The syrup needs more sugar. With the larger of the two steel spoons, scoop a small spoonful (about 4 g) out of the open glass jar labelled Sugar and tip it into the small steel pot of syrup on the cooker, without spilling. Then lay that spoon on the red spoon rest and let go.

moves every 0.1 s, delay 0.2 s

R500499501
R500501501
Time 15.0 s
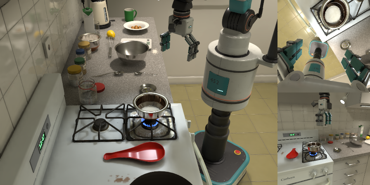C534 R539623505500600500428500569120e617516585

R501506501e499508499
R501513502e500516500
R500519502e499521499
R500523501e497521497
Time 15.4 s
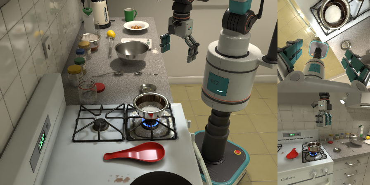C534 R540627505500600500428500569120e617519585

R500523501e497521497
R501521501e498521498
R501519502e499521499
R501518502e499521499
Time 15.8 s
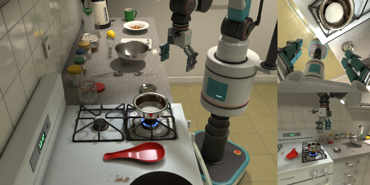C534 R539637505500600500428500569120e617529584

R500519501e498521498
R500519501e498521498
R500519501e499521499
R500518501e499521499
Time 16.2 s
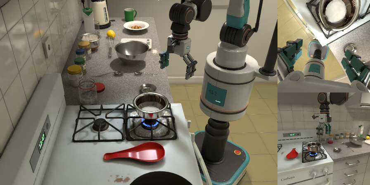C534 R540647505500600500428500569120e617538584

R500519501e499521499
R500516502e500520500
R501510502e501518501
R501504501
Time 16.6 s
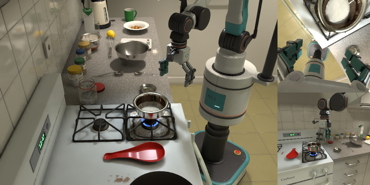C534 R539655505500600500428500569120e617547584

hold
R500499501
hold
hold
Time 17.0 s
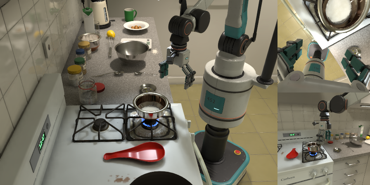C534 R540656505500600500428500569120e617549585

R498501504500503500460
R496503508500508499460
R492505514499515499460
R488508520499522499500
R485511525500527498460
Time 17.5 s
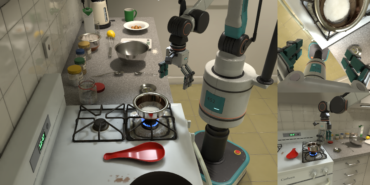C534 R538657507501600500434501575115e617549585

R482513527500531497460
R480513528499533497460
R479512528500533497460
R478511528500533497479
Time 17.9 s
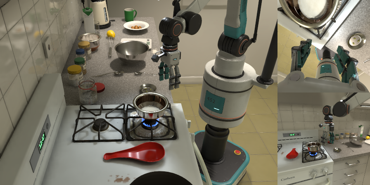C534 R531663518504600498472503596065e613550585

R477511527500533497500
R475509526499533496500
R473508525499533496500
R472508525499533496500
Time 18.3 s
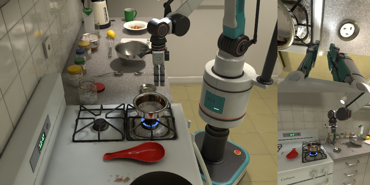C534 R521668530508600494523504597032e606551585

R471507524498532495500
R470505524497532495500
R469504524496533495500
R468504524495533495500
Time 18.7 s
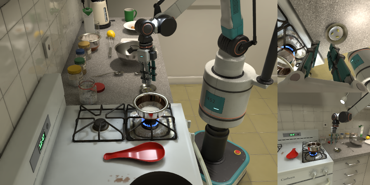C534 R508672540511598486567503574032e597554586

R467503523494532496500
R467502523494532497500
R467502524493532497500
R467503524492532499500
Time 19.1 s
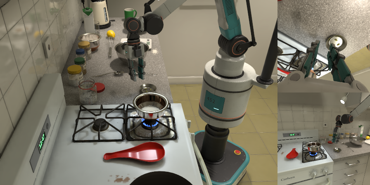C534 R493674551508596473595502532032e589556590

R468503524493533500500
R469502525493533501500
R470503525493532502500
R470504526494533503500
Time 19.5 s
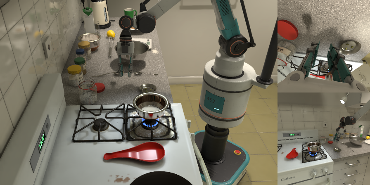C534 R479676562493592461598500482032e584559595

R471504525495533504500
R472505526496533505500
R472506526496533505500
R473507526497533505500
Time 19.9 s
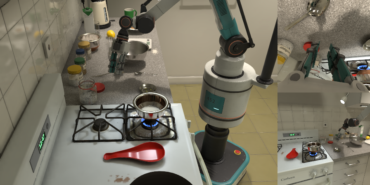C534 R465679574470588462578499437032e581560598

R474507525498532505500
R478506523499529505500
R481505519500525504500
R488503513500517503500
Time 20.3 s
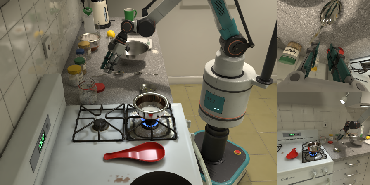C534 R453682586449583478539499408032e578562598

R494500507501510503500
R498499503501505502500
hold
hold
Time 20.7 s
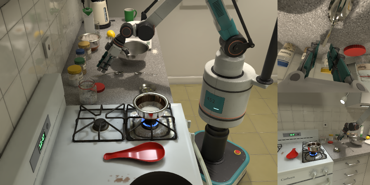C534 R447684591442581490516500401032e576563598

hold
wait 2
R503497500
hold
R502497500
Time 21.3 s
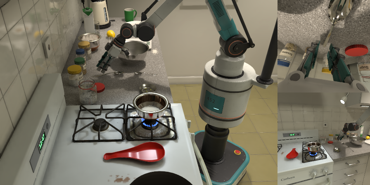C534 R447684591442581491516500401032e576563597

hold
hold
R501501499
R500504498
R499508497
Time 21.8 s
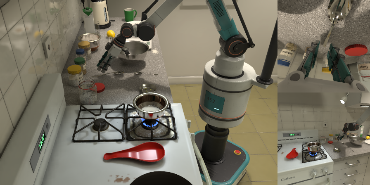C534 R448684591442581491516500401032e576563597

R499510497
R499510497
R499508498
R500505499
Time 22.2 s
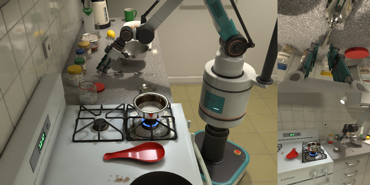C534 R446689589442581491516500401032e572565597

R501502500
hold
hold
R501499500500500500468
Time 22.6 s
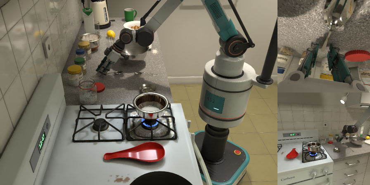C534 R446691589442581491516500401032e571566597

hold
hold
hold
hold
hold
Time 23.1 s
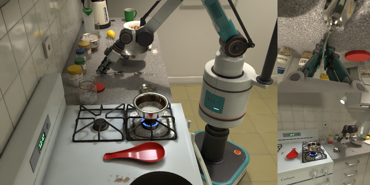C534 R446691589442581491516500401009e570566597

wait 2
R502495500500499500500
R502491499500498500500
R504486496500493500500
R506482493499487500500
R507481489499479500500
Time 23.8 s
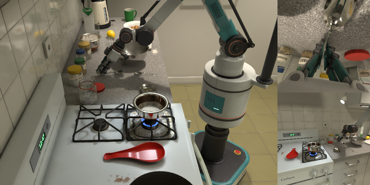C534 R446689589442581489519500402009e572565597

R507483486499472501500
R507488485499468502500
R507493487498466502500
R507497490498465501500
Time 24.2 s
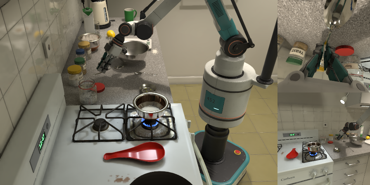C534 R449682583449581470551500414009e574564600

R507499494499464501500
R509499498500464501500
R511499503500465500500
R514499505501465500500
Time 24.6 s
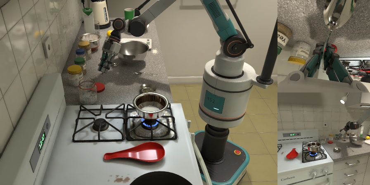C534 R451681580470579447588500452009e567569604

R515500506502465500500
R516504503502465500500
R515508500502467499500
R512512497502473499500
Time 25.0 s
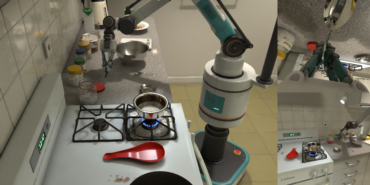C534 R457682581500580440600502503009e559576606

R509514496501479499500
R506513496501487499500
R504510498501494500500
R503506499
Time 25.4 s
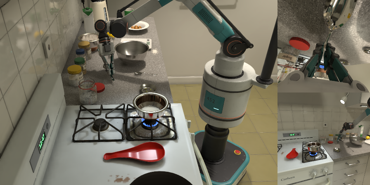C534 R461688580523581446592500539009e552583605

R501503500500500500523
hold
hold
R502498500
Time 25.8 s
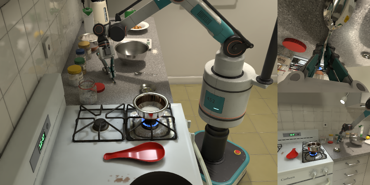C534 R461691580525581447591500542009e551585605

hold
hold
hold
hold
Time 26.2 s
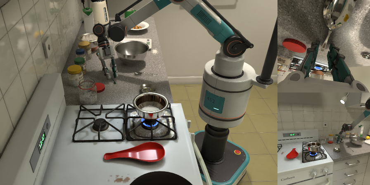C534 R462691580525581447591500542032e551585604

R501495500
R501492500502500502500
R502490499508500504500
R502490498514500507500
R502492498520500510500
R502494498525500512500
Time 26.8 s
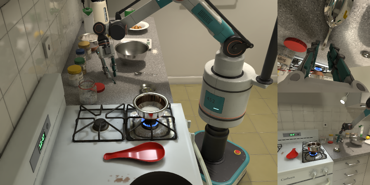C534 R461688579521586454591500542032e555579602

R503496498528500513500
R503497498528500514500
R502496499528500514500
R502495499529500514500
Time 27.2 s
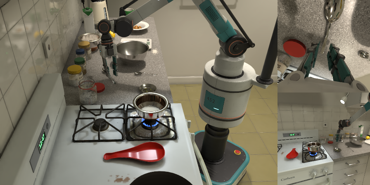C534 R462687578505599489591500542032e566570592

R502496498529500513500
R502496497528500513500
R502495497528500514500
R503495498528500514500
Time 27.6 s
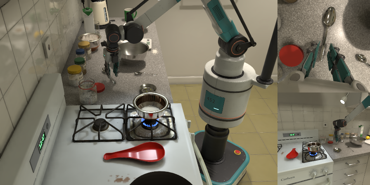C534 R462686578486594531591500542032e570568582

R502495498527500513500
R502495498525500512500
R502496498520501509500
R502497498513501506500
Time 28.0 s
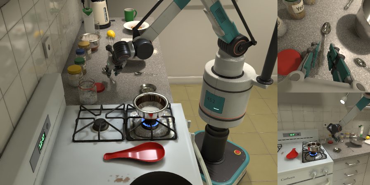C534 R462684577470570565591500542032e568573571

R502498500506500503500
hold
hold
hold
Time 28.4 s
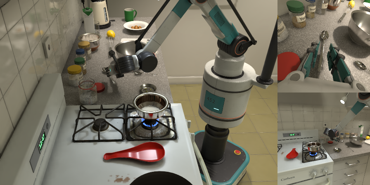C534 R463683576465556575591500542032e566576568

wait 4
R500499501
hold
hold
R502498500
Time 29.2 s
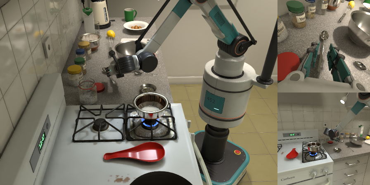C534 R463684577465556575591500542032e565576568

R502499500
R501502501
R500506502
R500510503501500500500
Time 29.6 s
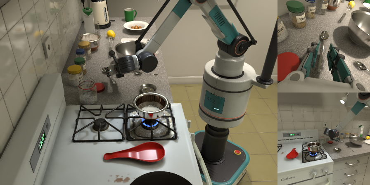C534 R463684577465556575591500542032e565576567

R500511503
R500509503
R501506502
R501504501
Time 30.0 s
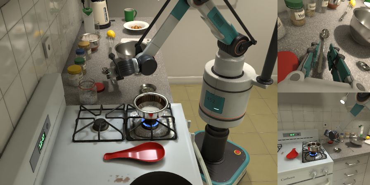C534 R462689578465555576591500542032e562579567

hold
hold
R501499500500500500468
hold
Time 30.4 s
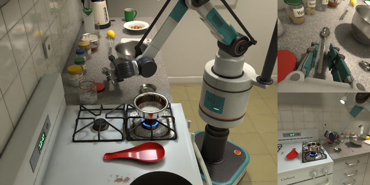C534 R462691578465555576591500542032e562580566

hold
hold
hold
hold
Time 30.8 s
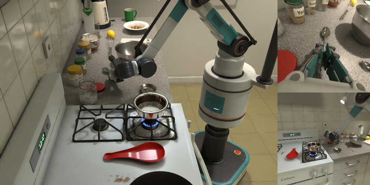C534 R462691578465555576591499542009e561580566

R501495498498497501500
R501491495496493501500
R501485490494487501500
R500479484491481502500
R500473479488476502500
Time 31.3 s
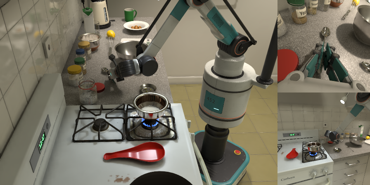C534 R462689577460558571587502548010e566575569

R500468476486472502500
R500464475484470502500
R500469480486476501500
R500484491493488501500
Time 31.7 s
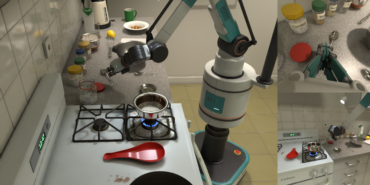C534 R461677567437567539564515575000e585560579

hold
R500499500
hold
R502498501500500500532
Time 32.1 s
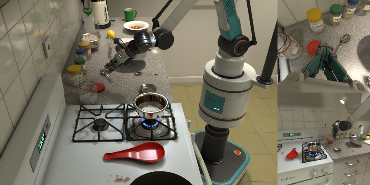C534 R461671563432570523551523583000e589557582

R501500501501502500500
R501502502503504500500
R501505505505508500500
R502508508507512499500
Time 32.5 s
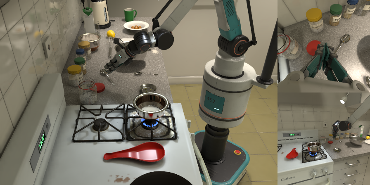C534 R461672563432569525553522582020e588558581

R502510509508515499500
R502510508509516499500
R502510509509516499500
R503510509509516500500
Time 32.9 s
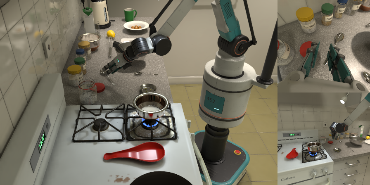C534 R461676567439566544567513573032e580563575

R503510509509516500500
R502511509508515499500
R501513508507512499500
R500515507505508500500
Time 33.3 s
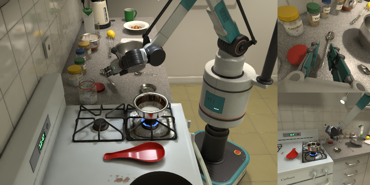C534 R462681570453559565583504556032e570572568

R500515506502504500500
R500513505
R500509503
R501505501
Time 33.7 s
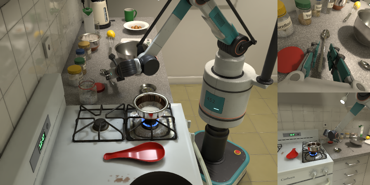C534 R461688573460556573588500548032e564578565

R501502500
hold
hold
R501498500500500500468
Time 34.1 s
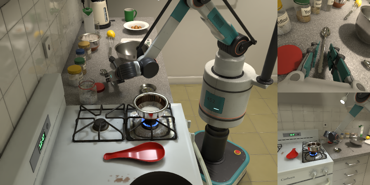C534 R461691574460556573588500548032e563579565

hold
hold
hold
hold
hold
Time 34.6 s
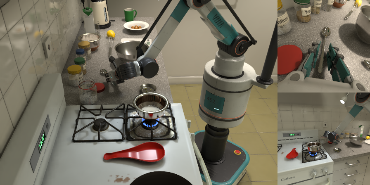C534 R461691574460556573588500548010e563579565

hold
hold
R501496499499497500500
R501492496498493501500
R500485492496487502500
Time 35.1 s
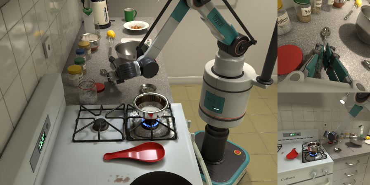C534 R461690573459556572587500549010e563579565

R500479487493481502500
R501473484490476502500
R501469481488472501500
R501466479486470499500
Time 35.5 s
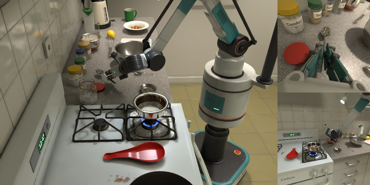C534 R460682568441561553571508570010e575568572

R501465477485470498500
R498462478484471498500
R495460480483471498500
R492460484483472497500
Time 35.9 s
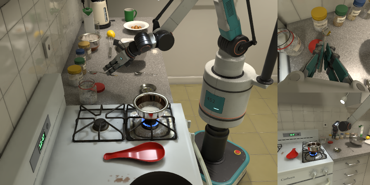C534 R460668558430571509536525590010e593555584

R491462487484473496500
R493465488485472494500
R496466488486472492500
R499470490488474492500
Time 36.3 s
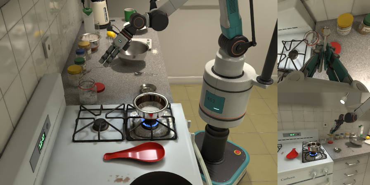C534 R457652552441573464501545589010e598553592

R501476492491477492500
R502483494494484494500
R503489496496490496500
R503494498498495498500
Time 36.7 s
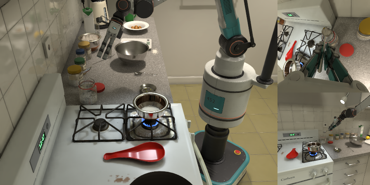C534 R456643548466571439479558579010e590556595

hold
hold
R501499500501500499500
R500499499503500496500
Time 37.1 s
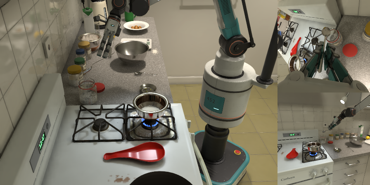C534 R456642547470571436477559577010e588556595

R498501497505500493500
R496503495507500490500
R494504493509499487500
R492506492510499486500
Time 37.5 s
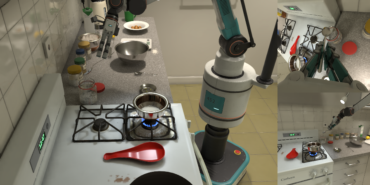C534 R455643546478578442483556581010e584558594

R491508493510500486500
R492510493509500487500
R492513492509500488500
R492516491508500488500
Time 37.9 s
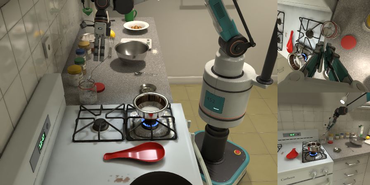C534 R451647543497589454493546589010e571567589

R492514491508500489500
R492512492507500490500
R494510493506500491500
R495509493506500492500
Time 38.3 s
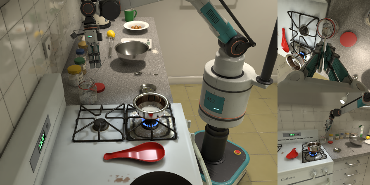C534 R446654539513593465501535594010e557579584

R494508495505500494500
R495508495504500495500
R496507496502500496500
R496506497501501498500
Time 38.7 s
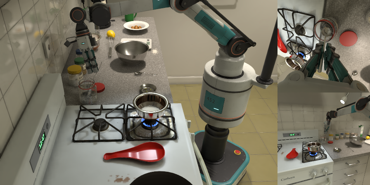C534 R443659537523593472504528596010e548590580

R497505499
R497504500499500502500
R497505501497500505500
R497505502496500506500
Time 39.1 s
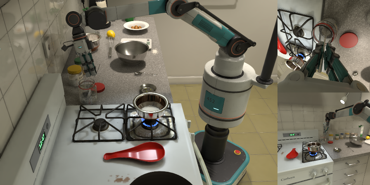C534 R441662536524593472505527596010e545594579

R497503501496500506500
R497501500497499505500
R499499500498498506500
R503497501499496507500
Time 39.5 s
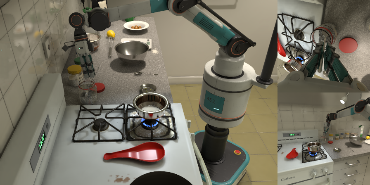C534 R439664536516593468502533595010e547590581

R507495502500493509500
R509493502500491510500
R509493502501489511500
R508494502502488511500
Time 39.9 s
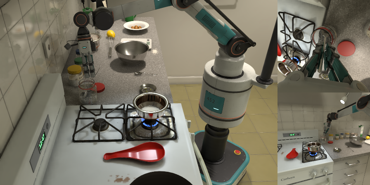C534 R441663537508594468489533594010e554583582

R506495502501487510500
R505495503501485509500
R504495504501484509500
R505496504501483509500
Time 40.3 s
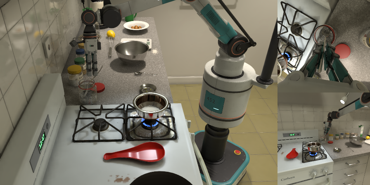C534 R443661538499596471465527590010e560576582

R505497505501483509500
R504497505500484509500
R503497506500484510500
R503497506500484510500
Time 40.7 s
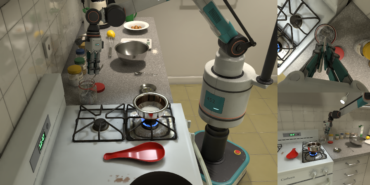C534 R444661540493595471440520578010e564572584

R502498506500484510500
R501498506499484510500
R501498507498484510500
R501498509497485509500
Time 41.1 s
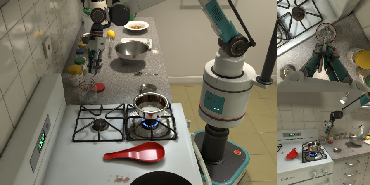C534 R444660543486594468420509560010e568569586

R499499509495485508500
R498500510493485508500
R498499512490488507500
R500500513488490506500
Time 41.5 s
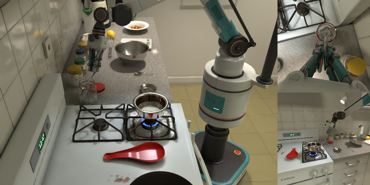C534 R444661547483589457408501539010e568568589

R502500513486494505500
R504500513484498505500
R505498512483500505500
R505497511482500505500
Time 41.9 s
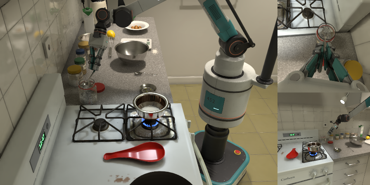C534 R444662552480576438405500530010e567569596

R504497510484500505500
R504496509487500504500
R504496507491500503500
R503497505494499502500
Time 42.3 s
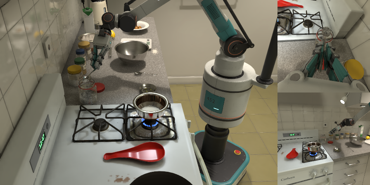C534 R445661557475558422405500531010e566570601

R502497503
R501498501499500500500
hold
hold
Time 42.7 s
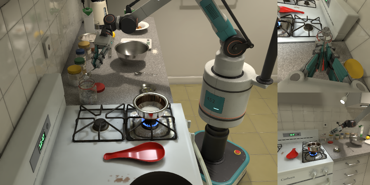C534 R446660558475553419405500530010e565570602

hold
hold
R502498500
hold
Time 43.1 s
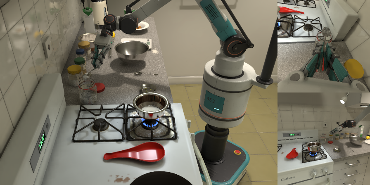C534 R446660558475553419405500530010e565570602

R502498499
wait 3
R506496498
R512494495
R521490489499500501500
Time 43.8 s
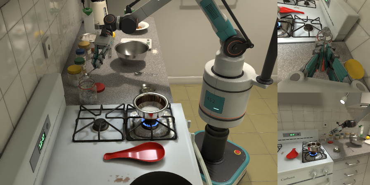C534 R446660558475553419405500530010e566570602

R529488484498500501500
R537487480
R541488477
R543491475
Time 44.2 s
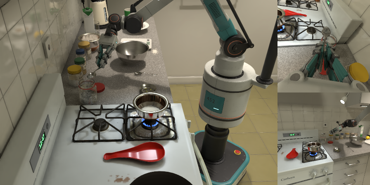C534 R456657552474551418405500530010e575563599

R544495475501499499500
R544498476502499499500
R544499476502500499500
R544500476502500499500
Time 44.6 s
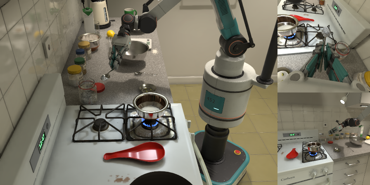C534 R474654541474553419405500530010e589556596

R544500476502499499500
R544499476502499500500
R544498475502500500500
R545499476502500499500
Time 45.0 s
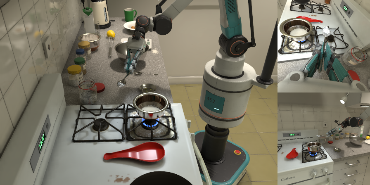C534 R493655530475556421405500530010e603551593

R544500476502499499500
R539500479
R532500482501500499500
R523500488501500499500
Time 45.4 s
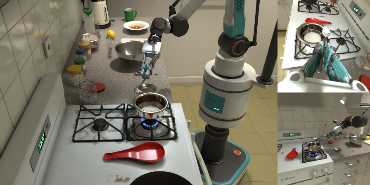C534 R512655518475559423405499530010e617548594

R515500493
hold
R502498500
hold
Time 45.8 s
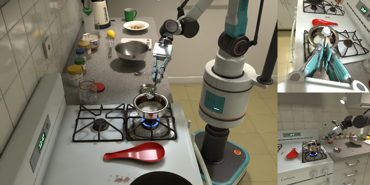C534 R521656513476560424405500530010e621548594

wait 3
R500499501
R500499502
R500499502
hold
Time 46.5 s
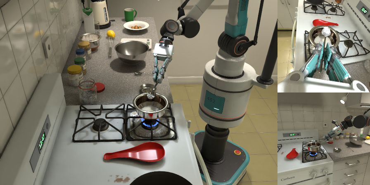C534 R520656513476560424405500530010e621548594

hold
R501497500502500500500
R501496500505500501500
R501494499508500501500
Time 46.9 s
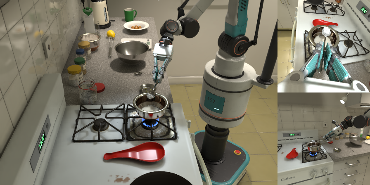C534 R520655513476561424405500530010e622548595

R501492497511500501500
R501490496514499501500
R500488495516499501500
R500487493517499500500
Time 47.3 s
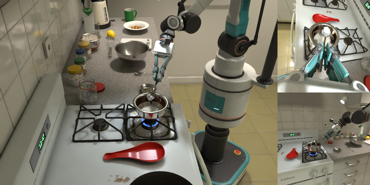C534 R520653512476573436404494529010e627548596

R500488493517498500500
R500489492516497501500
R500490491516497500500
R499490491517497500500
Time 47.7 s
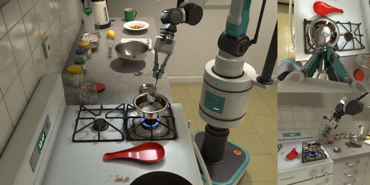C534 R520648508477587456404487523010e627548596

R498490490517497500500
R498490490517497500500
R498491489516496499500
R498492488516496499500
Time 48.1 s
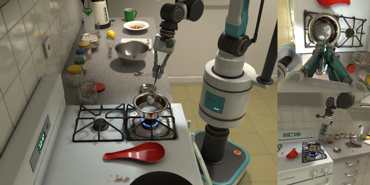C534 R519644504479596480403482515010e621548590

R498493488517496499500
R498494488517495499500
R497495488516495498500
R497495487516495498500
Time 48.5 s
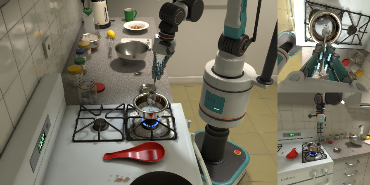C534 R518641498482598504402482503010e612551579

R497495487516495498500
R498496488514495498500
R498497491511496498500
R499498495508498498500
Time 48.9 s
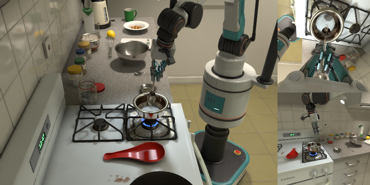C534 R516640492484595526401486492010e603556567

R499498498505499499500
hold
R500499501
hold
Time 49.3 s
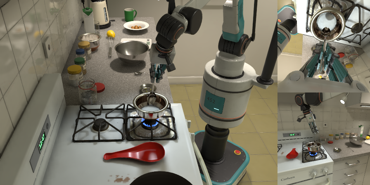C534 R516640490485593534401489488010e601559562

hold
hold
hold
hold
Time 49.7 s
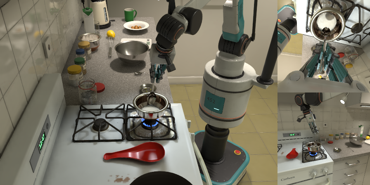C534 R516640490485593534401488488010e601559562

R500498502
hold
hold
hold
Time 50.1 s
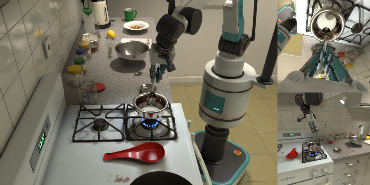C534 R516640490485593534401488488010e601559562

R500495499499502499500
R500490495497505498500
R501483488494510499500
R503478481492515499500
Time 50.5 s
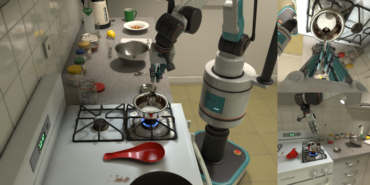C534 R516638489488594532401490492010e600559561

R504481475489519499500
R504489471487522500500
R504502470487523502500
R505514470486523503500
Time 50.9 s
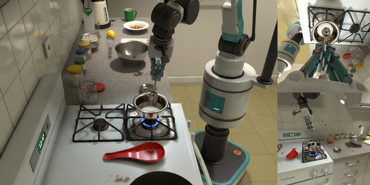C534 R517631478496598520403491521010e598561559

R505525470486522504500
R505531472486522505500
R505533473486522507500
R505531475487522508500
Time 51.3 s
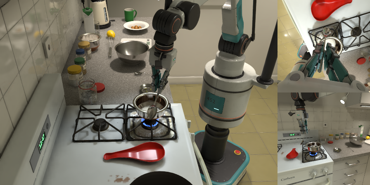C534 R519641464493600502416493554010e598561558

R505526477488522509500
R505520478488522510500
R506514479489522510500
R506510480491522511500
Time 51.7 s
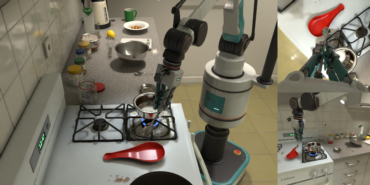C534 R520653453478597489440495580010e601561556

R505508481492522512500
R505506481493522512500
R504504483495520510500
R504504486497517509500
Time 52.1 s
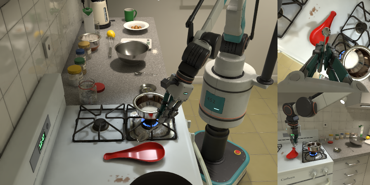C534 R522658444457589488471498596010e604562551

R503503491497512507500
R502500495498507504500
hold
R500499501500501500500
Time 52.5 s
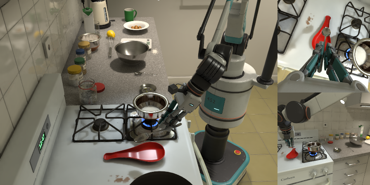C534 R524660438446584495490500599010e605566545

hold
hold
R501503502500500502500
R502509502499500504500
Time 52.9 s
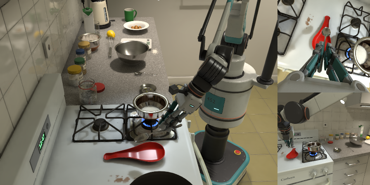C534 R524660438446584495491500600010e605566544

R504517501499500507500
R506524500499500510500
R508528499499501511500
R508530500499501511500
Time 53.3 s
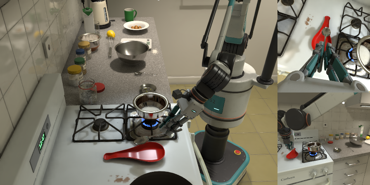C534 R525668438438578494491500600010e606568541

R507528501499500510500
R506525501499500509500
R504518501499500505500
R502512501500500502500
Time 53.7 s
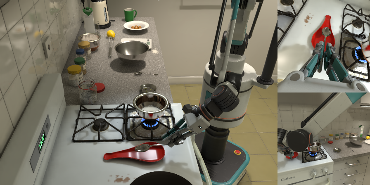C534 R528681438426567493491500600010e607573533

R500507502
R500503501500500500518
hold
hold
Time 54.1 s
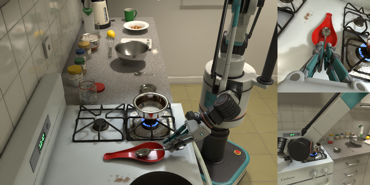C534 R529685438424565494491500600010e607575531

hold
hold
hold
R501495502
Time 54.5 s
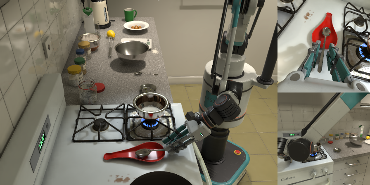C534 R529685438424565494491500600028e607576531

R503490502
R506482502
R509475502500500500522
R514468503
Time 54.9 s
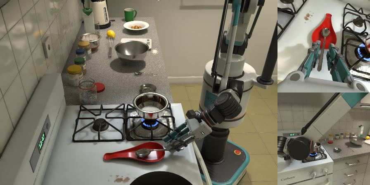C534 R530681438425565494491500600028e608573533

R518463503
R520461504
R520463503
R515471503
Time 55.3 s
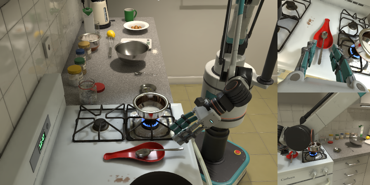C534 R538666438425566494491500600050e614566541

R509481502
R504490502
hold
hold
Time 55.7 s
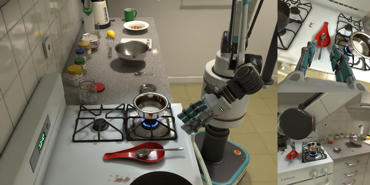C534 R543658439425565494491500600050e616563546

hold
hold
hold
hold
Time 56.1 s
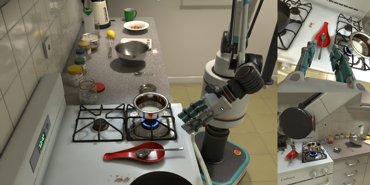C534 R542658439425565494491500600050e616563546

hold
hold
hold
hold
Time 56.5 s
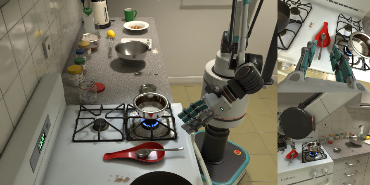C534 R542658439424565494491500600050e616563546

hold
hold
hold
hold
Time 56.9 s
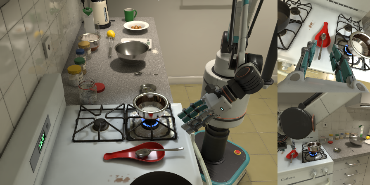C534 R542658439424565494491500600050e616563546

hold
hold
hold
hold
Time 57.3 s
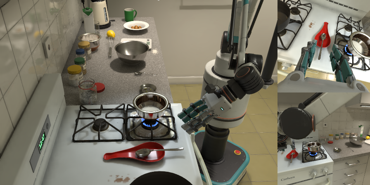C534 R542658439424565494491500600050e616563546

done
